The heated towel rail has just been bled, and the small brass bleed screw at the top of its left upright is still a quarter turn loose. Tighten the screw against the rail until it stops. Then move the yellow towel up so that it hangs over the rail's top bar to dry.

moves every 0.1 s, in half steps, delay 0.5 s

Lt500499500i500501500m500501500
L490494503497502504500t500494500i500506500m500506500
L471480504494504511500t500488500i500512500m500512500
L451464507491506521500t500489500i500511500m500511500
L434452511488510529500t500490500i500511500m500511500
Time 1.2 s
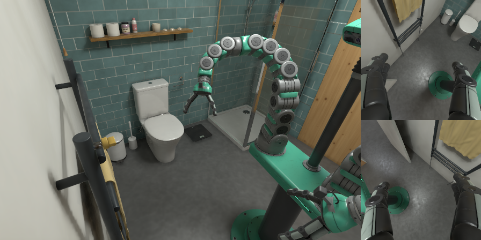C534 R525629460487574434403504523126t500425646i512574647m488574647e594563519 L576629326443573537547491588126t500575645i512426647m488426647e673567324

L424446512485510534500t500493500i500511500m500511500
L420444509483508536500t500495500i500511500m500511500
L420442509481508536500t500495500i500511500m500511500
L418440509481506536500t500494500i500511500m500511500
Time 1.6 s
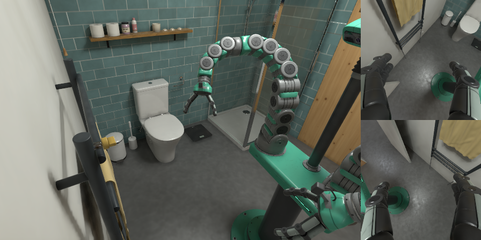C534 R525629460487574434403504523126t500425646i512574647m488574647e594563519 L570625327439570536550499587110t500564646i512437647m488437647e671567324

L418442509481504536500t500492500i500511500m500511500
L418444509481502536500t500491500i500511500m500511500
L418444511479502536500t500491500i500512500m500512500
L416444509477500535500t500491500i500512500m500512500
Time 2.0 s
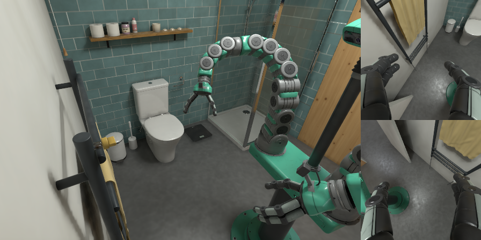C534 R525629460487574434403504523126t500425646i512574647m488574647e594563519 L553613329426559534554521581090t500557646i512450647m488450647e665568323

L416444509475496535500t500492500i500512500m500512500
L418444509475494533500t500491500i500512500m500512500
L420444507475492533500t500489500i500506500m500506500
L421448505474490531500t500488500i500505500m500505500
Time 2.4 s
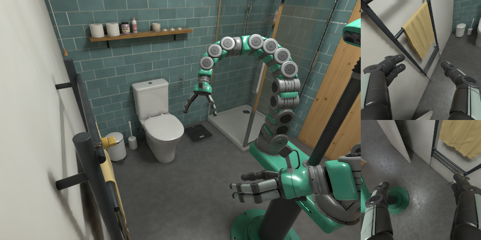C534 R525629460487574434403504523126t500425646i512574647m488574647e594563519 L535600331415544530549545574067t500547646i512463647m488463647e656569323

L423450506472488529500t500487500
L427452506470484526500t500496499i500506499m500506499
L429454505471482524500t500487495i500512496m500512496
L431458505471480522500t500497499i500502499m500502499
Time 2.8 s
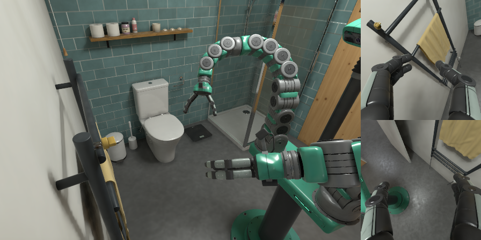C534 R525629460487574434403504523126t500425646i512574647m488574647e594563519 L517588333407529521535567565042t500536646i512476647m488476647e645570325

L435462503471478518500t500490498i500504499m500504499
L441462502470476516500t500502502i500494502m500494502
L447468501472474512500
L456476500475476507500
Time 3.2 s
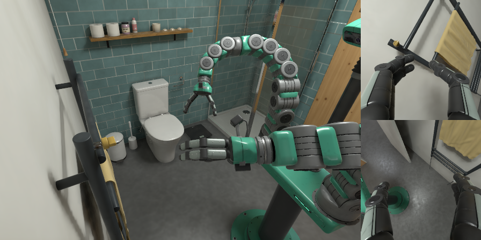C534 R525629460487574434403504523126t500425646i512574647m488574647e594563519 L501578334401515508517584551024t500524645i512482646m488482646e632569332

L464480499477478505500
L470488498481480504500
L476488499484482502500
L480488497486482500500
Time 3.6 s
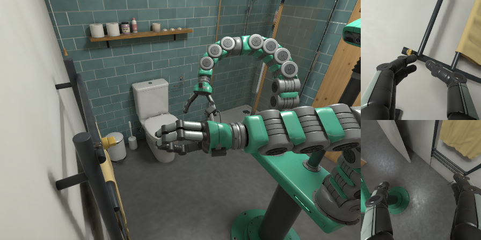C534 R525629460487574434403504523126t500425646i512574647m488574647e594563519 L488570334401505490502594534022t500520645i512481646m488481646e620563347

L482490498488484498500
L486498498488486498500
L488498498490488499500
L490496499492490499500
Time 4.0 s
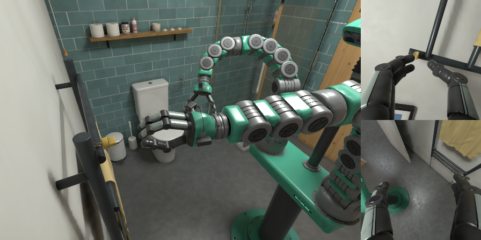C534 R525629460487574434403504523126t500425646i512574647m488574647e594563519 L481567333403501475496598519025t500522645i512480647m488480647e610560365

L490494499492490499500
L490496499492490497500
L488498498492492497500
L484496496492492499500
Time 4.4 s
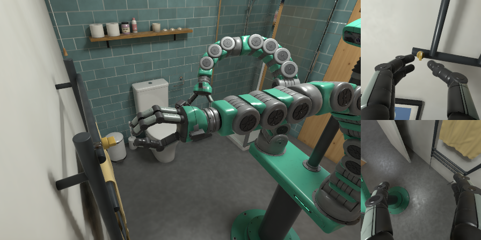C534 R525629460487574434403504523126t500425646i512574647m488574647e594563519 L478565332406500465496599511025t500522645i512480647m488480647e602565379

L481500493492492497500
L479502493492492497500e480524467
L477500489e479512459
L476498487498500500500e479512449
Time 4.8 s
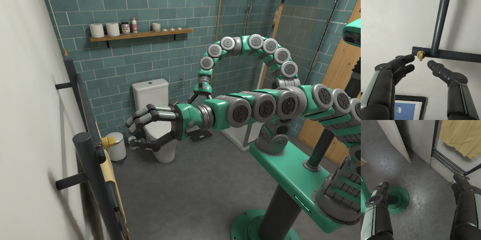C534 R525629460487574434403504523126t500425646i512574647m488574647e594563519 L475565332410500457498600505025t500522645i512479647m488479647e597574384

R500500500 L475494489e481514447
L482498487e484512455
L489496494
L497498494
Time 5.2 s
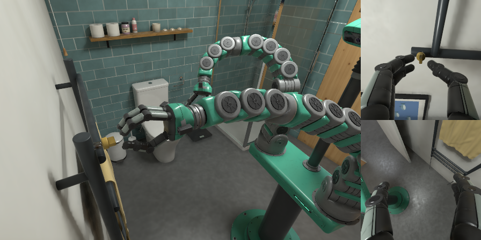C534 R525629460487574434403504523126t500425646i512574647m488574647e594563519 L471566330412501452500600501025t500522645i512479647m488479647e593581377

hold
hold
hold
hold
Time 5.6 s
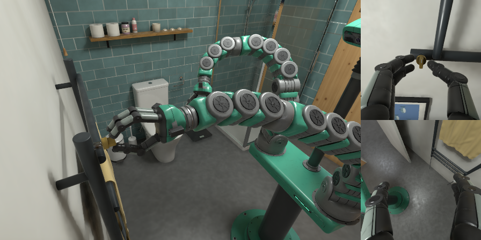C534 R525629460487574434403504523126t500425646i512574647m488574647e594563519 L467565328412500453500600500025t500522645i512479647m488479647e589583368

L496500499t500496500i500504500m500504500
L494502499i500505500m500505500
Lt500495500i500505500m500505500
L498502500t500495500i500505500m500505500
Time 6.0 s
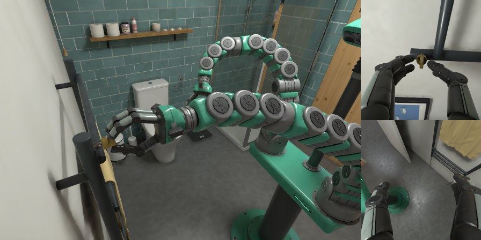C534 R525629460487574434403504523126t500425646i512574647m488574647e594563519 L468565328412500453500600500025t500522645i512479647m488479647e589583368

Lt500496500i500505500m500505500
Lt500495500i500505500m500505500
Lt500495500i500505500m500505500
Lt500495500i500505500m500505500
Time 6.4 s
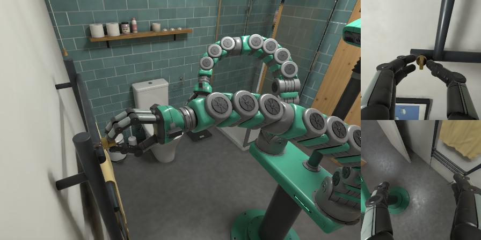C534 R525629460487574434403504523126t500425646i512574647m488574647e594563519 L467565328412500453500600500017t500518645i512483647m488483647e589584367

Lt500499500i500505500m500505500
Lt500495498i500504498m500504498
L500500500504500503500t500489495i500508496m500509496
L498500500521500511500t500483492i500512494m500512494
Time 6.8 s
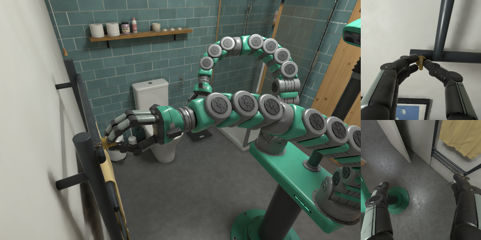C534 R525629460487574434403504523126t500425646i512574647m488574647e594563519 L467565328412500453500600500006t500512646i512489647m488489647e588584367

L498500500541500522500t500485492
L500500500564500533500t500484493i500513495m500514494
L500500500579500541500
L500502500587500546500e500498502
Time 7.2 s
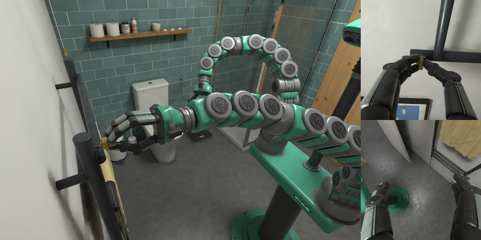C534 R525629460487574434403504523126t500425646i512574647m488574647e594563519 L467565328412500453499600501004t500512645i512490647m488490647e589584367

L500502500587500546500
L498500500587500546500
L498500500587500544500
L498500500578500539500
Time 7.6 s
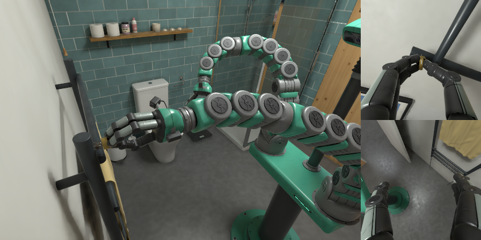C534 R525629460487574434403504523126t500425646i512574647m488574647e594563519 L467565328412500453474583549003t500511645i512491647m488490647e589582369

L498500502568500535500
L498500500555500530500
L498500500543500522500
L498500500524500513500
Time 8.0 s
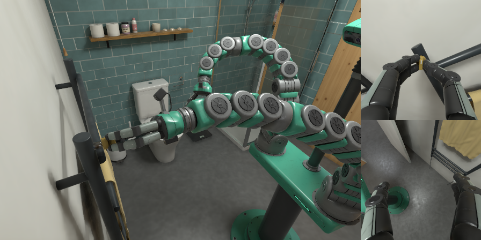C534 R525629460487574434403504523126t500425646i512574647m488574647e594563519 L467565328412500453455534583003t500511645i512491647m488490647e589582370

hold
L498502502502502500500
Lt500485493i500512494m500516493
hold
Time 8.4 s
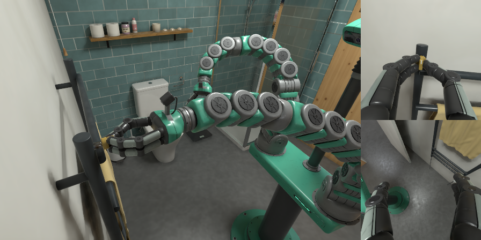C534 R525629460487574434403504523126t500425646i512574647m488574647e594563519 L467565328412500452453487587003t500510645i512491647m488489647e588582370

L500500500500500500500
hold
hold
hold
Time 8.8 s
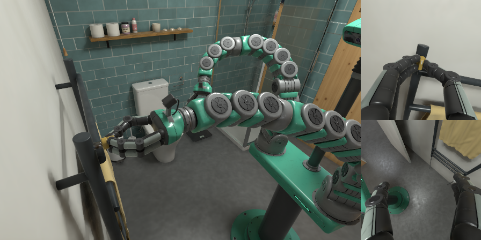C534 R525629460487574434403504523126t500425646i512574647m488574647e594563519 L467565328412500453454483587003t500511645i512491647m488489647e589582371

R485496492501498504500t500501500i500499500m500499500 Lt500487494i500510495m500514494
R466492485503498508500t500507500i500493500m500493500 Lt500495498i500504498m500506498
R449488477502496512500t500512500i500488500m500488500 Lt500501500i500499500m500499500
R439486472504496517500t500511500i500489500m500489500 L500500502t500501500
R434484467504496519500t500509499i500490499m500490499 L505500505t500501500i500498500m500498500
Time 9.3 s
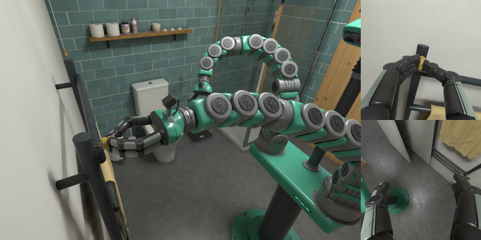C534 R525629460487574434403504523126t500425646i512574647m488574647e594563519 L467565328412499453453483587003t500511645i512491647m488489647e589582371

R434482469504496519500t500507500i500489500m500489500 L513502508500500498500t500502500i500497500m500498500
R434484469506496519500t500505500i500489500m500489500 L520504513493498493500t500504500i500495500m500496499
R434486467508496519500t500506500i500488500m500488500 L522504517482496485500t500510500i500490500m500492499
R432484469507498521500t500507500i500489500m500489500 L520506519475494478500t500514500i500486500m500488499
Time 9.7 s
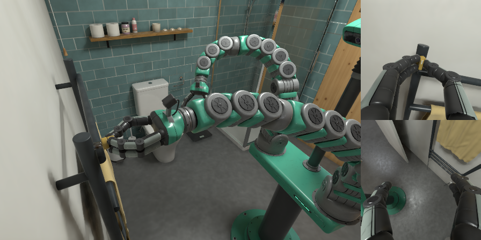C534 R517627457484574435402497521112t500434646i512564647m488564647e587563514 L467565328412500453453483587006t500512646i512491647m488488648e589582371

R432484469507498521500t500508500i500489500m500489500 L516512518473494476500t500515500i500485500m500487500
R432488469507498521500t500508500i500488500m500488500 L509516521471496474500t500509500m500491500
R432486469509498523500t500509500i500488500m500488500 L505520521471498472500
R432484469509498523500t500509500i500495500m500495500 L503526525474500470500
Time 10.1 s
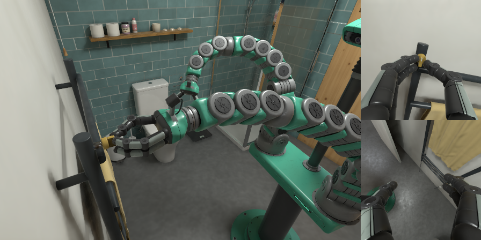C534 R502624450477575438403484516091t500443646i512551647m488551647e578562506 L470566330412501452453488587012t500515646i512487647m488484647e592579378

R434486469509498521500t500509500i500495500m500495500 L501530526476500471500t500501500
R432490469509498521500t500510500i500496500m500496500 L496534528476502471500
R432488469509498523500t500502499i500497499m500497499 L494538527476506469500
R432488467509498525500t500513497i500488497m500488497 L492542529476508469500
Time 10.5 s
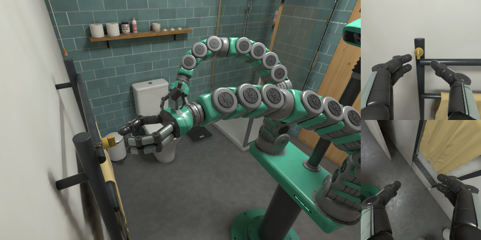C534 R487621443468574441406469512068t500452646i512537647m488537647e570563497 L473568334414506449450515585041t500530646i512471647m488471647e593577384

R432490469509500523500t500504500i500499500m500499500 L490542531478510469500
R432492469511498524500t500501501i500501501m500501501 L488544531478510471500
R432490469511498526500t500499501i500505501m500505501 L486546530478512471500
R432492469511498526500 L482548530478514471500
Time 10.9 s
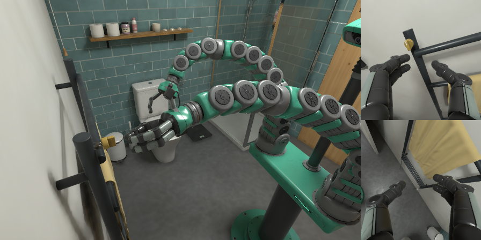C534 R472618437458573446411454507051t500463646i512531647m488531647e562565488 L473575340416514448458541581043t500531646i512470647m488470647e593577387

R432494469511498526500 L478548527480514471500
R434494469511498526500 L476550525480514471500
R436498469511498526500 L477550523478516471500e471526476
R436500469510498528500 L473550521477518473500e468532471
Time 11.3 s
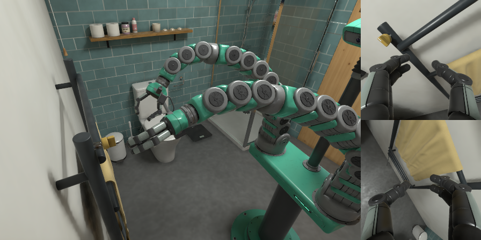C534 R455615429446568450421438500044t500467646i512529647m488529647e554568478 L470587347416526452478565573044t500531646i512470647m488470647e591578389

R437500471510498528500 L471550518477518475500e464536467
R441504474511498526500 L470546516477518477500
R443510476513498526500 L468546510475518476500
R447514475513496524500 L465540507473520478500
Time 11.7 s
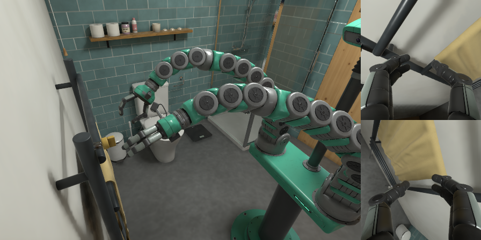C534 R442614423438563454431427494045t500468645i512530646m488530646e547574469 L466596352418535455497577564044t500531646i512470647m488470647e585583386

R451514475511496524500 L466540501473518478500
R460516481508498517500 L462534495474516482500
R470518486 L461532491476514485500
R475516489 L460530483483508490500
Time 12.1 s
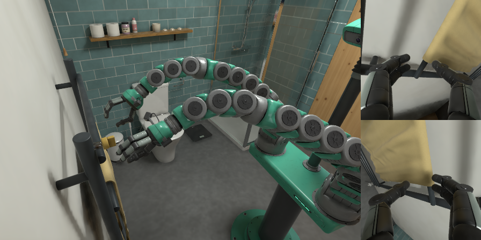C534 R429614417428555457446417485045t500468645i512530646m488530646e540581461 L460606356420543458520585549044t500531646i512470647m488470647e576591379

R478516487 L464524485
R479514489500500502500 L472518486
R485510492 L479512489
R492504497 L487508494
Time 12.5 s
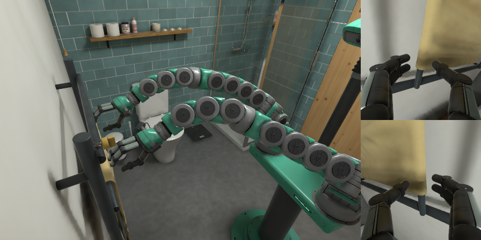C534 R419617412422548459458412478045t500468645i512530646m488530646e534588456 L452615356422547459538588528044t500531646i512470647m488470647e566600376

hold
R500500500 L500498502
hold
hold
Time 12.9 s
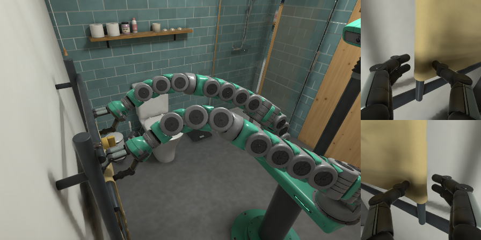C534 R415620410422547459458412478045t500468645i512530646m488530646e530594453 L445619352422547459542588522044t500531646i512470647m488470647e559606375

hold
hold
hold
hold
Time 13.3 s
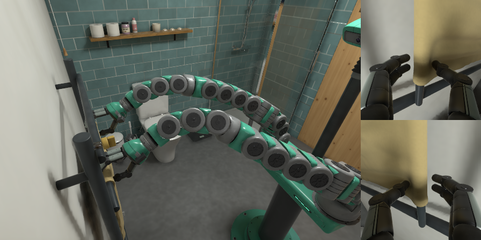C534 R414620409422547459458412478045t500468645i512530646m488530646e530594453 L444620352422547459542588522044t500531646i512470647m488470647e559606375

hold
hold
hold
hold
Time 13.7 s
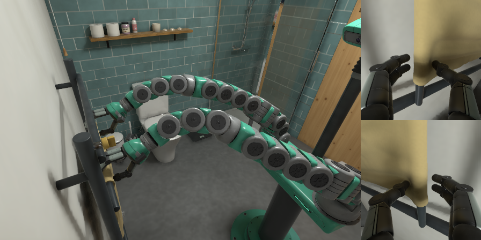C534 R414620409422547459459412478045t500468645i512530646m488530646e530594453 L444620352422547459542588522044t500531646i512470647m488470647e559606375

hold
hold
hold
hold
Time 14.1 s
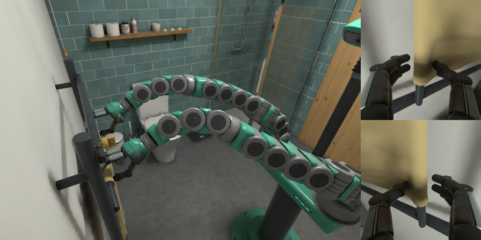C534 R414620409422547459459412478045t500468645i512530646m488530646e530594453 L444620352422547459542588522044t500531646i512470647m488470647e559606375

hold
hold
hold
hold
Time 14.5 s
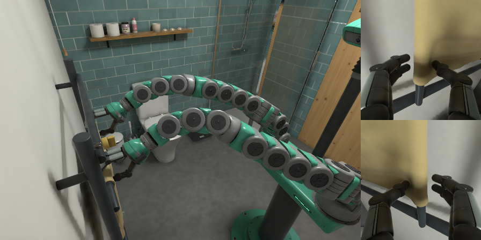C534 R414620409422547459458412478045t500468645i512530646m488530646e530594453 L444620352422547459542588522044t500531646i512470647m488470647e559606375

hold
hold
hold
hold
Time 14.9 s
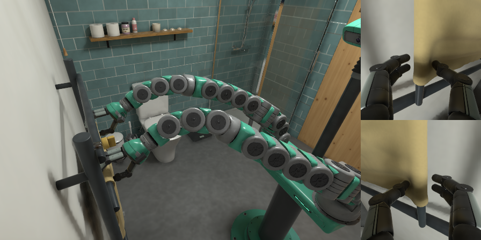C534 R414620409422547459459412478045t500468645i512530646m488530646e530594453 L444620352422547459542588522044t500531646i512470647m488470647e559606375

hold
hold
hold
hold
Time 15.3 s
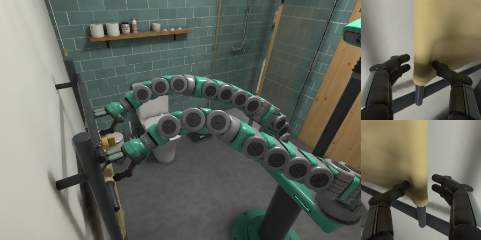C534 R414620409422547459458412478045t500468645i512530646m488530646e530594453 L444620352422547459542588522044t500531646i512470647m488470647e559606375

Rt500503500i500497500m500497500 Lt500496500i500504500m500504500
Rt500505500i500495500m500495500 Lt500494500i500506500m500506500
R500500502 L500502500
Rt500505500i500495500m500495500 Lt500494500i500506500m500506500
Rt500505500i500496500m500496500 Lt500494500i500506500m500506500
Rt500505500i500496500m500496500 Lt500494500i500506500m500506500
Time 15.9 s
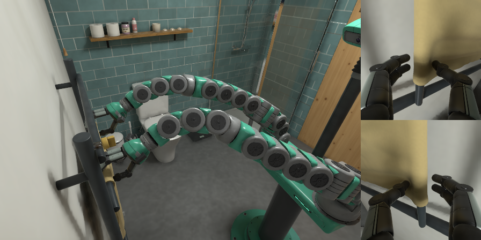C534 R414620409422547459458412478044t500469645i512530646m488530646e530594453 L444620352422547459542588522043t500531646i512471647m488471647e559606375

Rt500505500i500496500m500496500 Lt500494500i500506500m500506500
Rt500505500i500496500m500496500 Lt500493499i500507499m500507499
Rt500506500i500496500m500496500 Lt500493499i500507499m500507499
Ri500496500m500496500 Lt500498499i500508499m500508499
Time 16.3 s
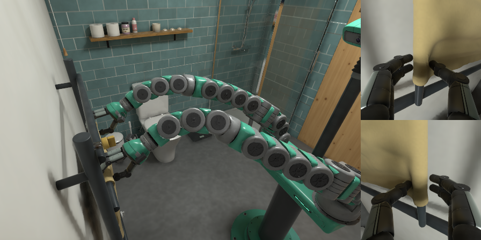C534 R414620410422547459458412478032t500475645i512524646m488524646e530594453 L444620352422547459541588522028t500524646i512478647m488478647e559606375

Rt500502499i500495500m500495500 Lt500494498i500505498m500505498
Ri500495500m500495500 Lt500488496i500509497m500509497
Ri500494500m500494500 Lt500483494i500512495m500512495
Ri500494499m500494499 Lt500482493i500513495m500513495
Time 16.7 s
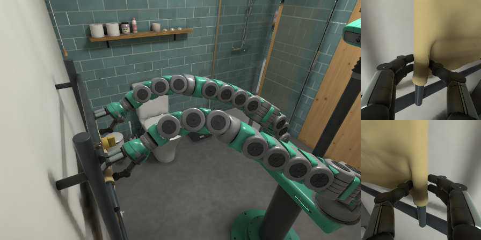C534 R414620410422547459458412478025t500478646i512520646m488520646e530594453 L444620352422547459541588522023t500521647i512481648m488481648e559606375

Rt500502499i500493499m500493499
Ri500492499m500492499
Ri500497499m500497499 Lt500484494
Rt500508498i500493497m500493497
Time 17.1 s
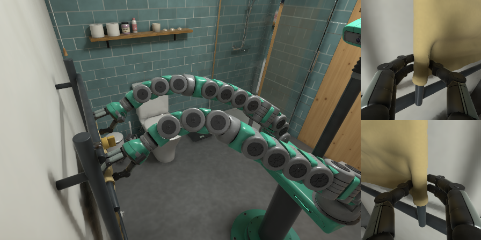C534 R414620410422547459459412478024t500476646i512518648m488517648e530594453 L444620352422547459542588522022t500521646i512482647m488482648e559606375

Rt500513496i500489496m500490496
Rt500516495i500487495m500487495
hold
Rt500515495i500487495
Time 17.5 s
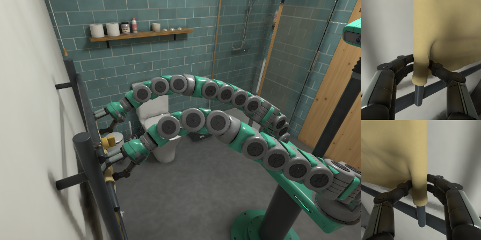C534 R414620410422547459459412478024t500476646i512517648m488516648e530594453 L444620352422547459542588522021t500520646i512482647m488482647e559606375

hold
R502502502
hold
hold
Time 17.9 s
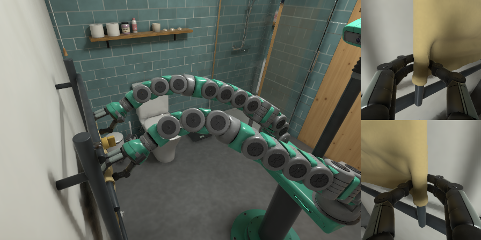C534 R414620410422547459459412478021t500478646i512517648m488516648e530594453 L444620352422547459542588522021t500520646i512482647m488482647e559606375

hold
R505500505 L506498503
R507498505 L508496503
R513494508 L513492506
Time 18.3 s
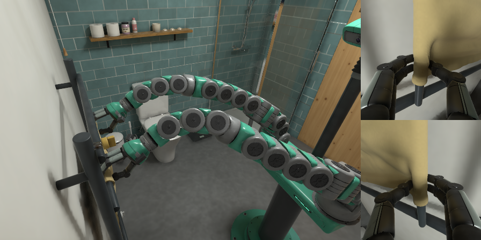C534 R414620410422547459459412478021t500478646i512517648m488517648e530594453 L444620352422547459542588522021t500520646i512482647m488482647e559606375

R517490510 L517490508
R519488511i500484494m500485494 L519488511
R520488513 L520486513
R520488513m500483494 L519488511
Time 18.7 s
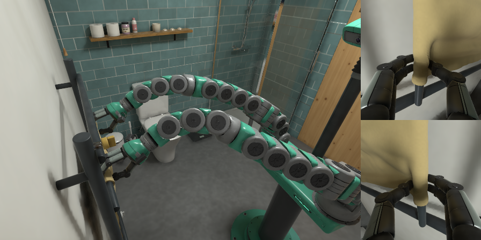C534 R414620410422547459459412478022t500479646i512518648m488518648e530594453 L444620352422547459542588522022t500520646i512481647m488481648e559606375

R517492510 L515492506
R521492511t500506498m500491497 L521490509e522486501
R530490516t500505498i500494498m500493498 L532490518i500506498m500506498e533482506
R540496521i500494498 L541498522m500505499
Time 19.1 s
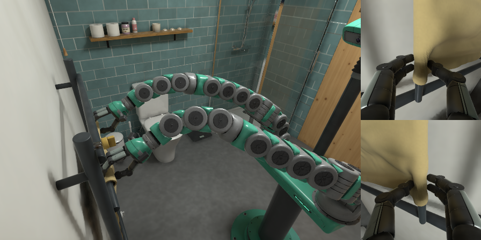C534 R417618411422547459459412478019t500480645i512516648m488517647e533590455 L447618354422547459541588522018t500517645i512481647m488483647e562603375

R547510524t500506498m500494498 L549508525i500506499
R545520524i500494498m500493498 L547526523t500494498
R538544519 L538540521i500506498m500505498
R534552519t500507498i500493498 L534556517t500493498m500506498
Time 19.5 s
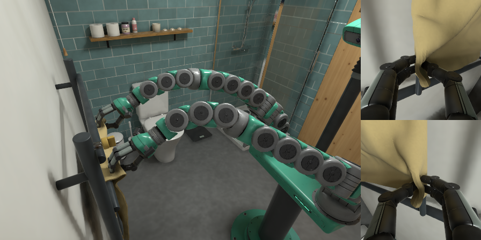C534 R422616414422546459459411478001t500489642i512507644m488507645e538584459 L452616356422547459541588522001t500509642i512490644m488490644e568599377

R534558517m500493497 L532558518i500506498
R532560516 L534560517
R534560517t500508497i500492497m500492497 L534560517t500493497i500507497m500507497
R534558519 L536560519
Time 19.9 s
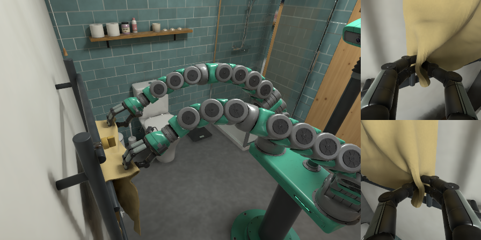C534 R432622420421546459459411478001t500488643i512507645m488507645e546580466 L462623362422547459541589522001t500509643i512491645m488491645e579596384

R536566519 L536562521
R536566519t500509497 L538564521
R534562517 L536564519e519514555
R528550514m500491496 L532554518e514508544
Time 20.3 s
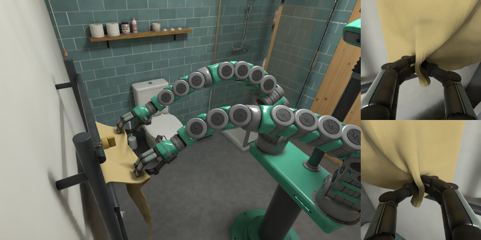C534 R439634423422546459459411478001t500489643i512506646m488507646e549582473 L469634365422547459541588522000t500508643i512491645m488491645e586598397

R509516505i500491496 L513522512e504494519
R488476496 L490480499e491478489
R472444486 L471444490e480460465
R462420483 L462422481e474448450
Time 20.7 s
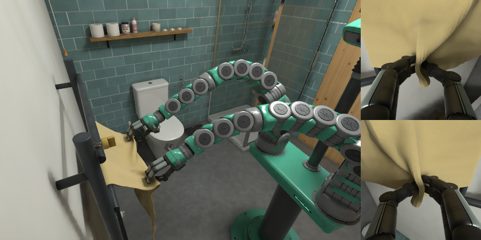C534 R446648427422547459459411478000t500489644i512506646m488507646e551587481 L476647368421546459541589522000t500508643i512491645m488491645e591602410

R460414479 L459416478
R457410478t500509496 L457414478
R457414476 L457414478
R459416478 L457412478
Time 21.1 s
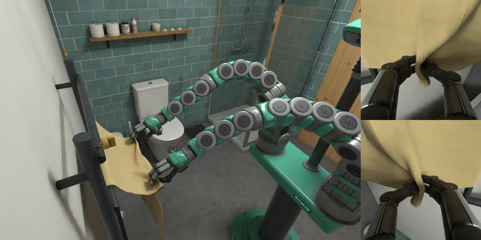C534 R444643426422547459458412478000t500489644i512506646m488506646e551585479 L474642368422547459541588522000t500508643i512491645m488491645e590597409

R455424478 L453428477i500507498m500507498e456492434
R449442475 L447440473e449498443
R447478473 L445478472e447514457
R451504473 L451512473t500491496
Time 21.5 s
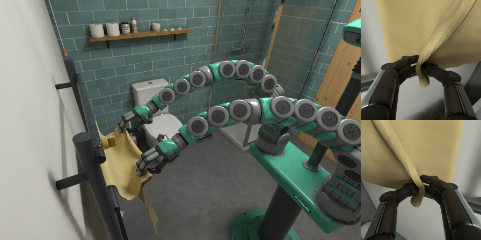C534 R435624421422548459458412478000t500489644i512506646m488506646e549579469 L465624363423547458542588522000t500508643i512491645m488491645e583589396

R460522479 L460520483m500507497
R475516489 L475516489i500507497
R485510494 L485510494
R489506494 L489508494
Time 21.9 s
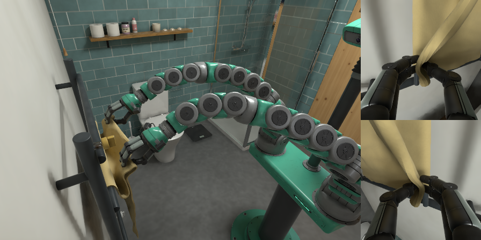C534 R425614416422548459458412478000t500489644i512506646m488506646e541581461 L456614357423548458542588523000t500509643i512492645m488492645e572590383

L493508495
hold
L495506493
R495502495
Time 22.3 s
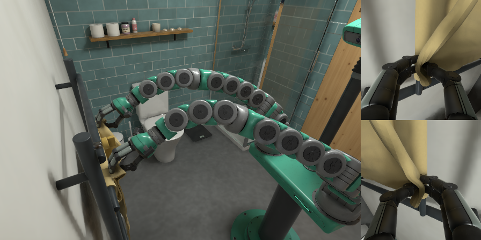C534 R420617413422548459458412478000t500489644i512506646m488506646e535587457 L450617355422547459542588522000t500509643i512492645m488492645e566596379

Ri500492497
R495504495t500506498i500496498m500495498 Lt500495498i500504498m500504498
R493504493t500498500i500505500m500505500 L493508493t500503500i500496500m500496500
R491506493t500492502i500513501m500512501 L491508491t500510502i500490501m500490501
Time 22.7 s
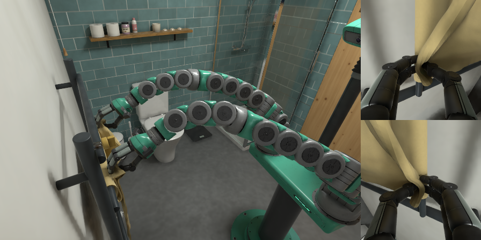C534 R419617413422547459458412478000t500489644i512505645m488506646e535587457 L449617355422547459542588522000t500509643i512492645m488492645e566597379

R491506493t500491502i500514501m500514501 L491508491t500512503i500489502m500489502
R489506492t500490503i500515502m500514502 L489508490t500512503i500491501m500491501
R487506492t500490502i500513502m500514502 L489508492t500509503i500494501m500496501
R487508492t500494502i500504501m500507501 L489508494t500504501i500498500
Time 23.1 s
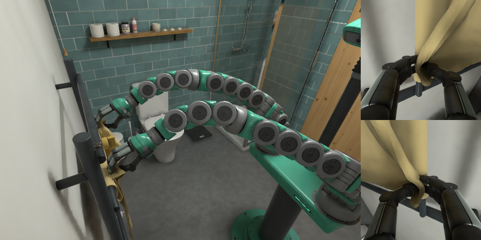C534 R419617413422547459458412478002t500488643i512507645m488507645e535588457 L449617355422547459542588522003t500510643i512490645m488490645e565597379

R489508492t500498500i500501500m500501500 L489506494t500501500
R491508493t500508498i500495499m500494499 L489508494t500494498i500504499m500503499
R491506493t500504499i500499500m500499500 L489508494t500489497i500506499m500505499
R491506495t500505499i500499500m500499500 L489508494t500484495i500510497m500508497
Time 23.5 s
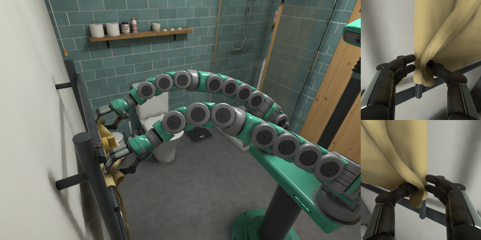C534 R417618412422547459458412478027t500476646i512521646m488520646e533589456 L448618353422547459542588522027t500524646i512480647m488480646e564599377

R491506495t500509497i500496499m500496499 L487510494t500483495i500511497m500510497
Rt500514496i500492498m500491498 L487510494
R493504495t500515495i500491497m500490497 Lm500509498
hold
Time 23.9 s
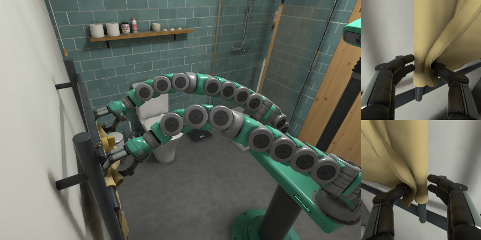C534 R416619411422547459458412478029t500474646i512521646m488521646e531592454 L446619353422547459542588522028t500525646i512480646m488481646e562601377

hold
R494504497
Ri500492498
hold
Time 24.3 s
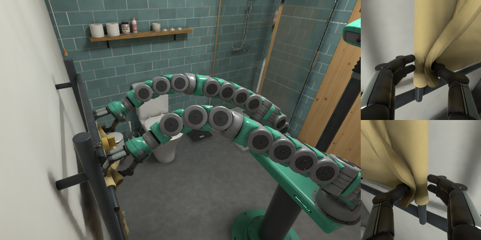C534 R415620410422547459458412478028t500475645i512520646m488521646e531593454 L446619353422547459542588522026t500525646i512481646m488482645e562601376

R496502497 L488510496
R500500500 L492508497
R504498501 L494506499
R510494503 L498504500
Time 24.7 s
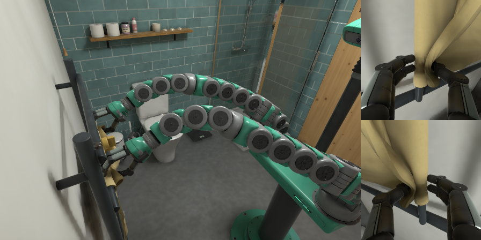C534 R415620410422547459458412478028t500475645i512520646m488521646e531592454 L446619353422547459542588522026t500525646i512481646m488482646e562601376

R513490506 L504500503500502500500
R515490508 L505498505
R515490508 L507496505
R513490508t500512497i500495499m500495499 L507498505
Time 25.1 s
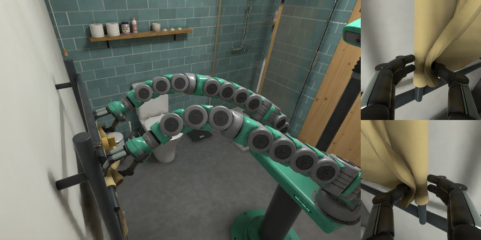C534 R415620411422547459458412478028t500476645i512520646m488521646e531592454 L446619353422547459541588522027t500525646i512480646m488481646e562601377

R511490506i500495499m500496499 L508498501t500487496i500507498m500508498
R507492505500502500500t500507498m500496499 L506498501i500507498
R506496503t500507498i500495499m500495499 L504498501t500490496i500507498m500505498
Li500507498m500505498
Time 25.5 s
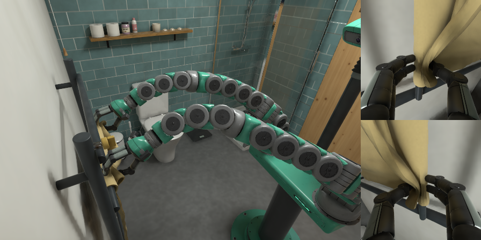C534 R419618412422547459459412478014t500483643i512514644m488514644e534588456 L448618354422547459541588522019t500520645i512484645m488483646e564598378

Rt500507498i500495499m500495499 Lt500491497m500505499
Ri500495499m500494499
Rt500508497i500494498
Ri500494498 Lt500490496i500506498m500505498
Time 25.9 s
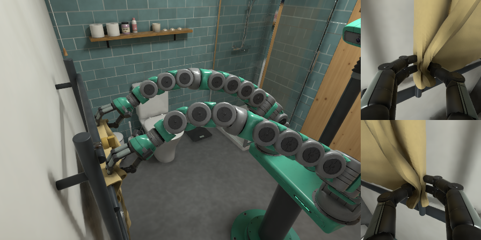C534 R420616413421547460459412478008t500487643i512512644m488512644e537586457 L449618354422547459542588522010t500515644i512487645m488488644e566596379

Rt500509497i500494498m500494498
hold
hold
Ri500493498m500493498
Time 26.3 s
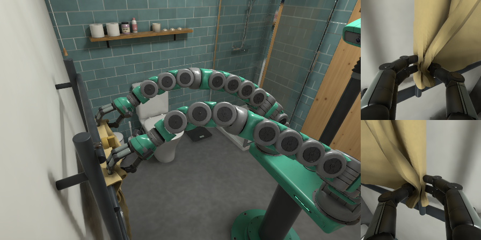C534 R421616413421547460458412478007t500487644i512511645m488511645e537586457 L449618354422547459542588522009t500515644i512488645m488489645e566596379

Rt500509496
hold
Ri500493498
Rt500510496
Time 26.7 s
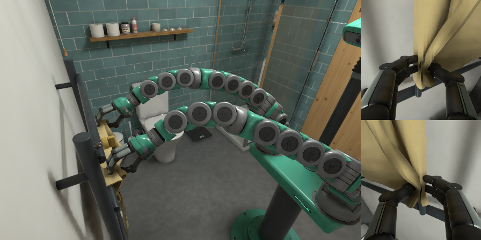C534 R421616413421547460458412478006t500488644i512511645m488511645e537586457 L449618354422547459542588522008t500515644i512489645m488489644e566596379

hold
Ri500493497
Rm500493497
hold
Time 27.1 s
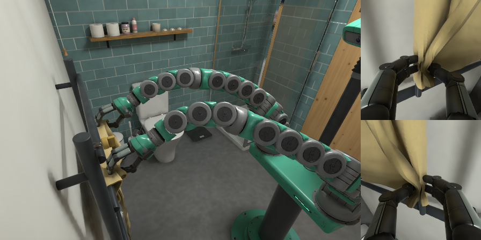C534 R421616413421547460458412478006t500488644i512511645m488511645e537586457 L449618354422547459542588522008t500515644i512489645m488489644e566596379

hold
hold
hold
hold
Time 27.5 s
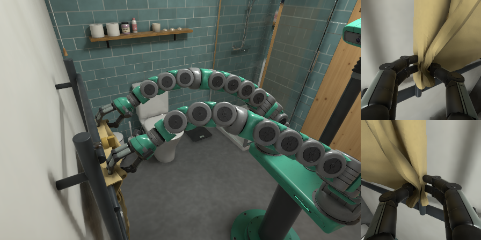C534 R421616413421547460458412478006t500488644i512511645m488511645e537586457 L449618354422547459542588522008t500515644i512489645m488489644e566596379

hold
hold
hold
hold
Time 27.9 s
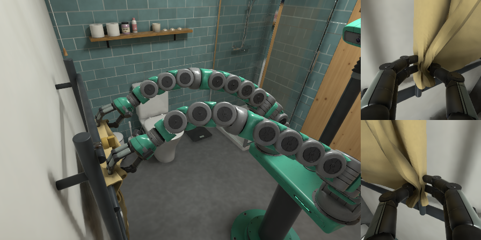C534 R421616413422547460458412478006t500488644i512511645m488511645e537586457 L449618354422547459542588522008t500515644i512489645m488489644e566596379

hold
hold
hold
hold
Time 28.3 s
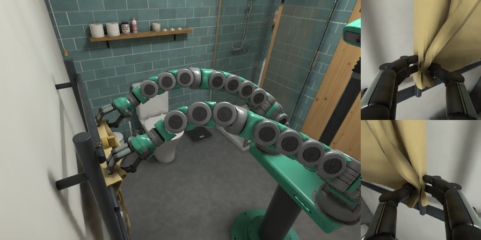C534 R421616413421547460458412478006t500488644i512511645m488511645e537586457 L449618354422547459542588522008t500515644i512489645m488489644e566596379

hold
hold
hold
R511478506497500506500t500516493i500488496m500488496 L511480506497502506500t500485494i500510497m500509497
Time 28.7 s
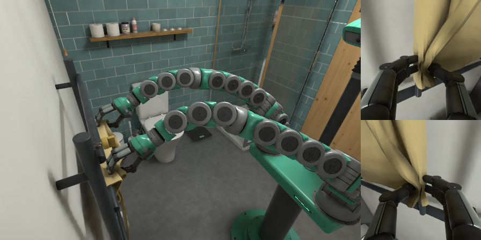C534 R421616413421547460458412478006t500488644i512511645m488511645e537586457 L449618354422547459542588522008t500515644i512489645m488489644e566596379

R524456513495500509500t500518492i500487495m500487495 L524456513494502511500t500483492i500512496m500511496
R536434519492500515500t500518491i500486494m500487494 L534432519492502517500t500482492m500511496e552460531
R538418519489500519500i500486494m500486494 L538422521491502519500i500512495m500511496
R534410517489502521500 L534410515491504521500
R524396513489506525500 L527400512491510523500t500483492i500513495m500512495
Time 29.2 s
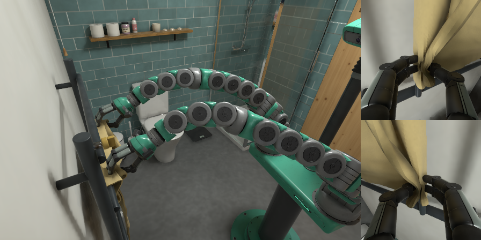C534 R421615414421545459460411479005t500488644i512511645m488511645e538584458 L450616355421546459541589521007t500514644i512489644m488490644e568595380

R513398506491506525500 L515394506491514525500
R508396501491508525500 L508396501491516525500
R502392500491510525500 L502392500492520527500
R500394498491510525500 L500396498492520527500t500483492
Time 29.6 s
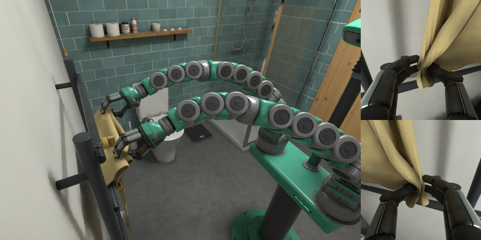C534 R429598418415531457472405486004t500489644i512510646m488510646e548575466 L457600359414531459528595514005t500512644i512490645m488490645e580585387

R498396500488510527500 L499398494492520527500
R498394498488510529500 L496396497490522527500
R493398495488510529500 L491398491492518529500i500514494m500513495
R485404490488508531500 L482406487492516531500
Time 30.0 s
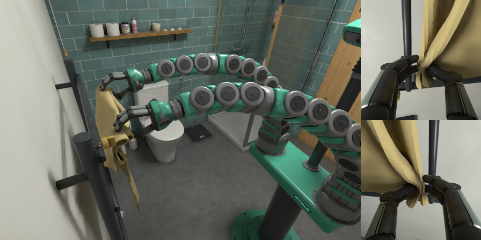C534 R430575418409513461489401494004t500490643i512511646m488511646e554570465 L459576360406512468511599506005t500512644i512489646m488490645e587577387

R483428490490504527500 L482428487492510527500
R485462492494502517500 L485462490496504518500
R487478492494502511500 L487486494498502512500e474546468
R489480490494500511500e479536477 L487488494498502512500e472548466
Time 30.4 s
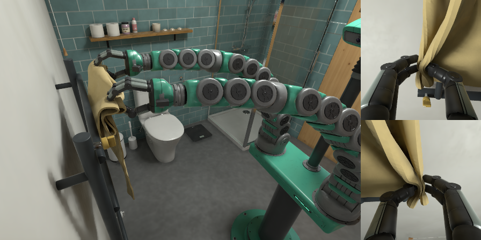C534 R429552418406492467507400502003t500490643i512511646m488511646e555568459 L458553359402492482492600500004t500511643i512489646m488490645e588571379

R489482490496500512500e476550467 L485490490498502512500e473542464
R486490498499502510500e475556460 L487484494498502512500
R484496498499504510500e475550462 L487482494499502510500
R488486496496502512500e476538467 L489482490499502510500i500515493e469534472
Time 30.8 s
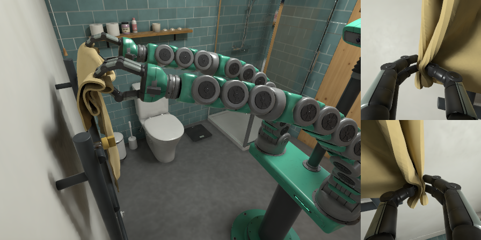C534 R426541417407478470521402507003t500490643i512511646m488511646e550572456 L454542358403478487478598497004t500511643i512489646m488490645e582576372

R487484492496502512500e470540470 L485480492498502512500e463538475
R481482489496502514500e458548466 L478484487498500514500m500514494e451546475
R480480487494500515500e451550471 L477478489498500516500e446548485
R478482485494500515500e446548483 L476480485498500516500e444544493
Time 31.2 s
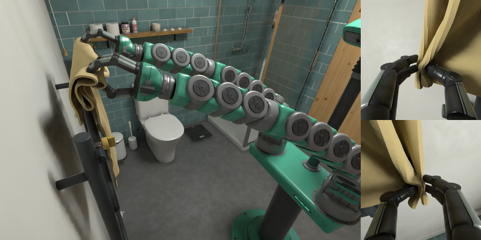C534 R424538416409472470527404508003t500491643i512511646m488511646e545581449 L452540356405471488472596496004t500511643i512489646m488490645e576584365

R475490489496500512500e448542493 L474490484498498514500
R471518488e460538497 L473510488
R473536488500498500500 L477522493500498502500
R479532489500498498500 L483520492500498498500
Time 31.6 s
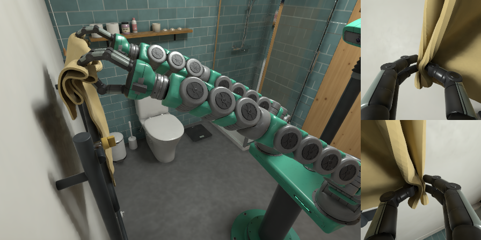C534 R421534413411463472535407511003t500491643i512511646m488511646e538589444 L448535354408463489463593495004t500511643i512489646m488490646e568590362

R485526492501500496500 L487520492501498496500
R488524496503500494500 L491524495501500490500e505488505
R491530495503500490500e506492503 L491534493502500484500e509492495
R493538493504500486500e511484506 L491544495503500476500e506498489
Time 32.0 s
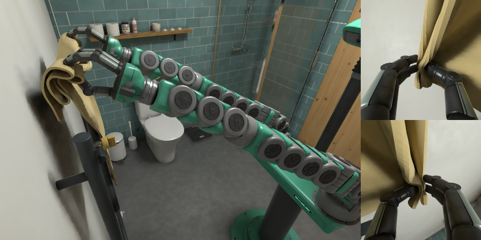C534 R415536410413460472538408512003t500491643i512511646m488511646e530595442 L443536351410458489459591494004t500511643i512489646m488490646e561595362

R491544493506498483500e512486502 L489556492504500470500e502502488
R492544497507500479500 L490560497505500466500t500483492e499504492
R492548497507500477500 L492556497504500468500e501498496
R496548499507500475500 L500550500503500474500e510484499
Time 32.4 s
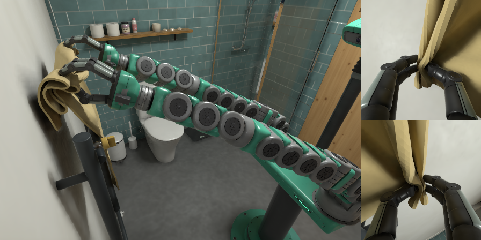C534 R413543409411464472534407511003t500491643i512511646m488511646e530595443 L440541350407465488465593495004t500511643i512489646m488490646e562594363

R502542502507500475500 L503544504503500480500e518476502
R504534503506500483500 L506530503502500486500e520476503
R500526502503500490500 L500530500
R500518500 L497528496i500516494m500514494
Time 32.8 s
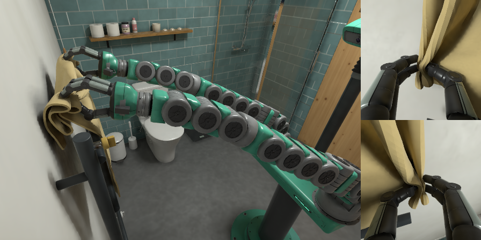C534 R411553408407478470521402507003t500490643i512511646m488511646e531594443 L438554348402486487486599498005t500511644i512489646m488490645e562594361

R500512500 L495526495t500483491m500515494
R498508498 Li500517493
Lt500483490
R498504498 L489518492m500516493
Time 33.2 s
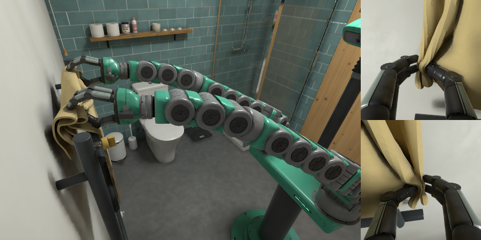C534 R411561408405491469508400503003t500490643i512511646m488511646e533592443 L440560350401497487497600499004t500510644i512488646m488489646e566589363

hold
hold
L498500500500500500500
Lt500482490
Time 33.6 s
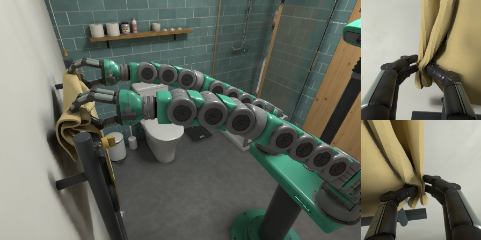C534 R411561409405492469508400503003t500490643i512511646m488511646e534591444 L440561350401498487498600500004t500510645i512488646m488489646e568587363

Li500517493
hold
L498502498
hold
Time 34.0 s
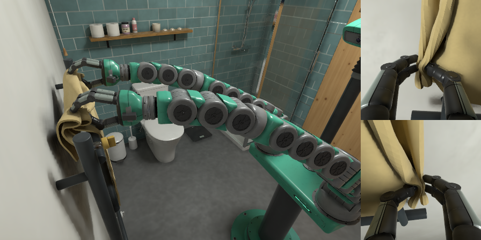C534 R411562408405492469508400502003t500490643i512511646m488511646e534590444 L441561350401500486500600501004t500511645i512489646m488490646e568586364

L498500500500500500500
hold
hold
L500500500
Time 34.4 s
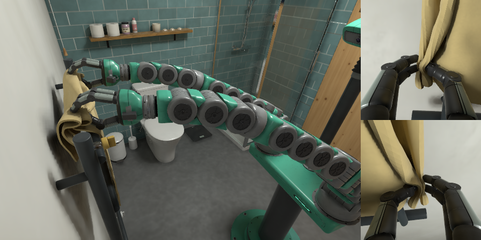C534 R411562408405492469508400502003t500490643i512511646m488511646e534590444 L441561350401499487499600500004t500511645i512489646m488490646e568586364

hold
Rt500512494i500489495m500490495 L494506497500500502500t500486492i500512494m500511495
Rt500499499i500501498m500501498 L487516494497502506500t500499498i500500498m500499499
Rt500487502i500512501m500512501 L487518494t500512501i500489500m500488501
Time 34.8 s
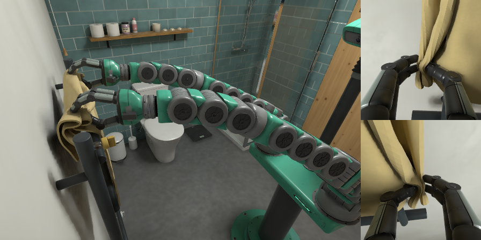C534 R411562408405492469508400502003t500490643i512511646m488511646e534590444 L441561350401499487499600500004t500511645i512489646m488490646e568587363

Rt500484502i500514501m500513501 Lt500515501i500487500m500486501
R496504497t500482503i500513501m500513501 Lt500518501i500487500m500487500
Rt500484502i500507500m500507500 Lt500519501i500492500m500493500
Rt500486502i500502500m500502500 Lt500519501i500498500m500498500
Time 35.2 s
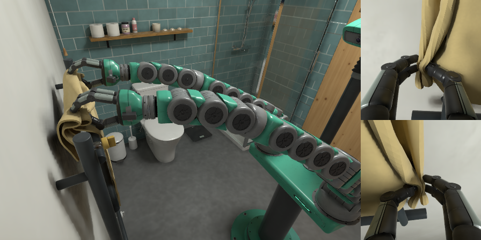C534 R411562408405492469508400502005t500490643i512512646m488512646e534591444 L441561350401498487498600500005t500511644i512488646m488489646e568587363

Rt500487501i500499500 Lt500519502
Rt500487501m500499500 Lt500519502m500501500
R493510493 L483522494t500519502
R493508493 L483520492t500520502
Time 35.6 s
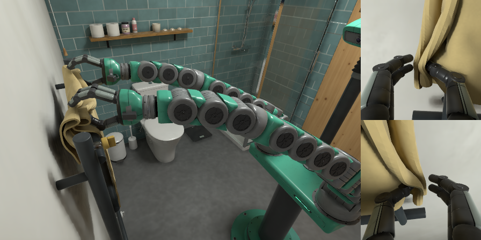C534 R412561409405492469507400502030t500478645i512526647m488526647e534590444 L441561350401498487498600500026t500517644i512474646m488474646e568587363

Rt500488502 L483520492t500520502
R493506495 L483518492t500520502
R493506495 L485518492t500519502
R493506495t500491501 L485518492
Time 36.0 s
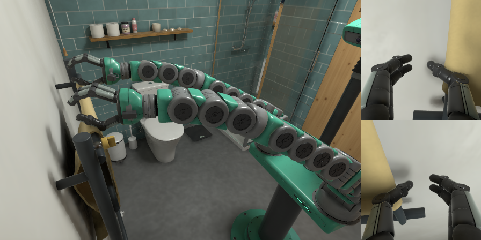C534 R412560409405493469507400502033t500475645i512525647m488525647e534591444 L441560350401499487499600500030t500522644i512475646m488474646e567587363

R491504493 L483518492
Rt500494501 L485518492t500514501
R493506495t500496500 L485518492t500512501
Rt500496500 Lt500510501
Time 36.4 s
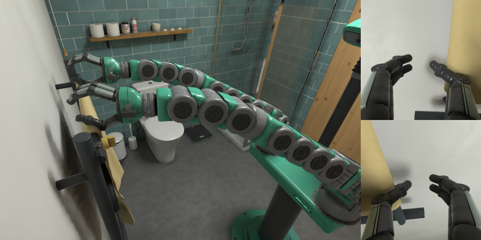C534 R412560409405493469507400502037t500471646i512525647m488525647e534591443 L441560350401499487499600500037t500528645i512475646m488474646e566588363

Rt500497500 Lt500509501
Rt500497501 Lt500507500
Rt500498501 Lt500506500
Lt500505500
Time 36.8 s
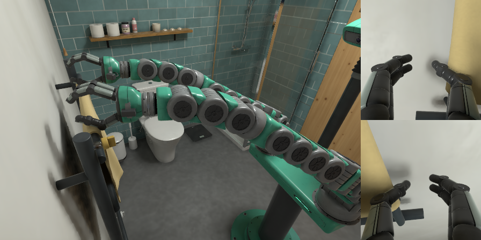C534 R412559408405493469507400502038t500470646i512525647m488525647e533592443 L441559350401499487499600500040t500531646i512475646m488474646e566589362

R496504499t500493500i500505500m500505500 L487518494t500512500i500494500m500494500
R501506504t500485499i500511500m500510500 L492520497t500519499i500489500m500489500
R509512507t500478499i500516500m500515500 L500524500t500527498i500484500m500484500
R517518510t500471498i500518500m500517500 L509530505t500535496i500482500m500482500
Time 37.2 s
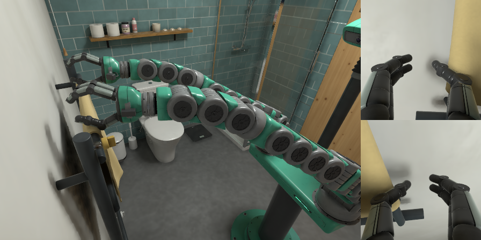C534 R411559408405493469507400502037t500471646i512525647m488525647e533592443 L441559350401499487499600500039t500531646i512475646m488474646e566589362

R523522509t500465496i500518500m500518500 L517534510t500543494i500481500m500481500
R520528513t500461494i500516500m500516500 L517540510t500545492i500485500m500485500
R522530513t500461493 L517542508t500547491
R523534511t500460492e530498520 L519544511t500546491
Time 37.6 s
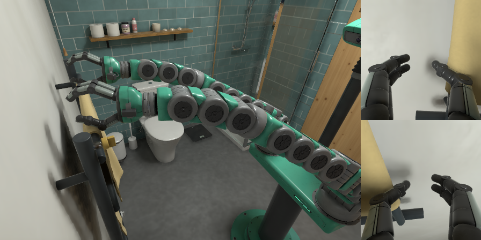C534 R413559409405492469508400502051t500466645i512534647m488534647e536589445 L442559350401498487498600500050t500532645i512465646m488465647e568586363

R525530509t500457491e530510516 L521542511
R525528509e529516512 L519540507e529478524
R532512516501502494500t500509504e533508512 L528522504501498494500t500521494
R536512515504502484500t500523508e537498509 L543514512502500486500t500484505
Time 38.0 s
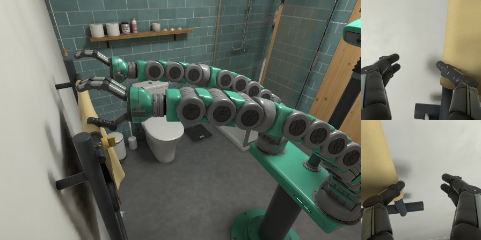C534 R419561413405490469509400503079t500458645i512554647m488553647e544581451 L447561353401495488495600499075t500538644i512446647m488446647e577579368

R541514514507502481500t500523507e537490509 L547516508502500482500t500476508
R546516516507502477500e539480513 L551512511503500478500t500480506
R550518517508502469500e540466519 L558516506502500470500t500489503
R556518520511502465500 L562520502503500466500
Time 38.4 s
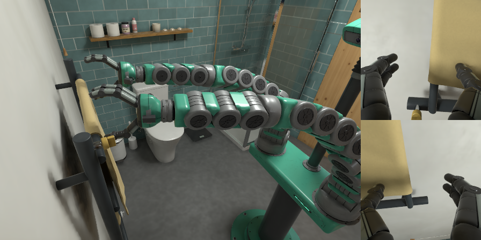C534 R425566415405493469506400502118t500420638i512555647m488555647e550582456 L453567356401498487498600500120t500583637i512445646m488445647e584574374

R560516518511502463500t500501500 L562518504505502464500
R562518520511502463500 L562520506505502464500
R560518518511502463500 L560520504505502464500
R554514517510500467500 L556516507505502466500
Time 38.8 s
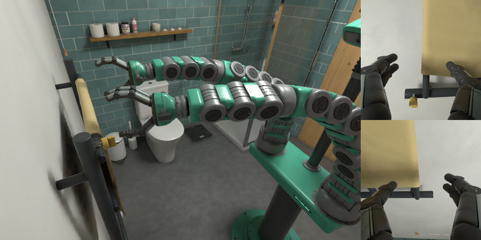C534 R435570419406511469489401497096t500442645i512556647m488555647e558578460 L463571358402514488514599501097t500559645i512445646m488445647e594567377

R545514510510500471500 L544510504504500472500
R529510506507500481500 L528504504502500482500
R514502500503500490500 L512502502
hold
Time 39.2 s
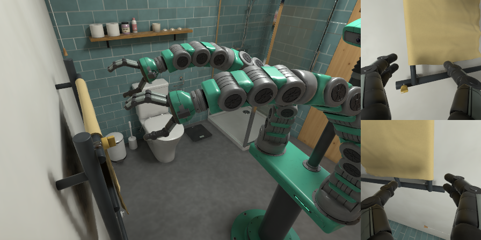C534 R449575423412539473462408489095t500443645i512556647m488555647e565569464 L478576359409540490540592504095t500557646i512445646m488445647e602560379

hold
hold
R500502498
hold
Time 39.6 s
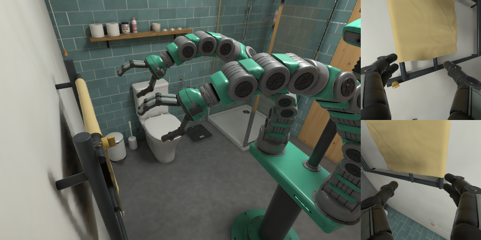C534 R454577425417550474453413485095t500443645i512556647m488555647e568565462 L484578360414549490549587506095t500557646i512445646m488445647e605557378

hold
hold
hold
hold
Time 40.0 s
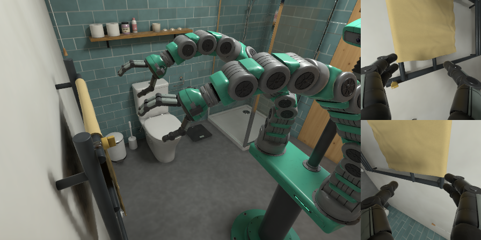C534 R454577425417550475452414485095t500443645i512556647m488555647e568565461 L484578360414550490549587506095t500557646i512445646m488445647e604557378

hold
hold
hold
hold
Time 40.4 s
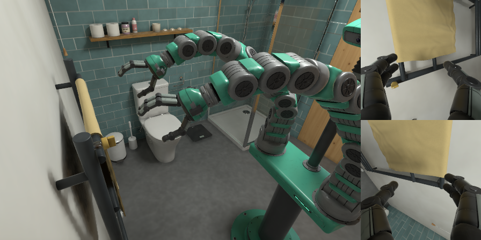C534 R454577424417550475452414485095t500443645i512556647m488555647e568565461 L484578360414550490549587506095t500557646i512445646m488445647e604557378

hold
hold
hold
hold
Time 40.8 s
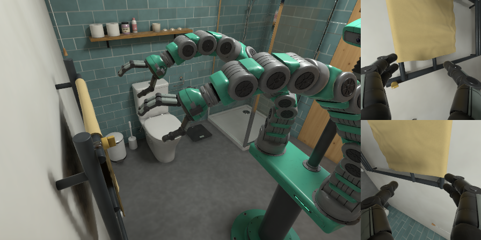C534 R454577425417550475452414485095t500443645i512556647m488555647e568565461 L484578360414550490549587506095t500557646i512445646m488445647e604557378

hold
hold
hold
hold
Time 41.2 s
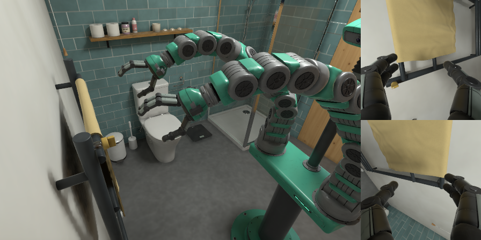C534 R454577424417550475452414485095t500443645i512556647m488555647e568565461 L484578360414550490549587506095t500557646i512445646m488445647e604557378

done
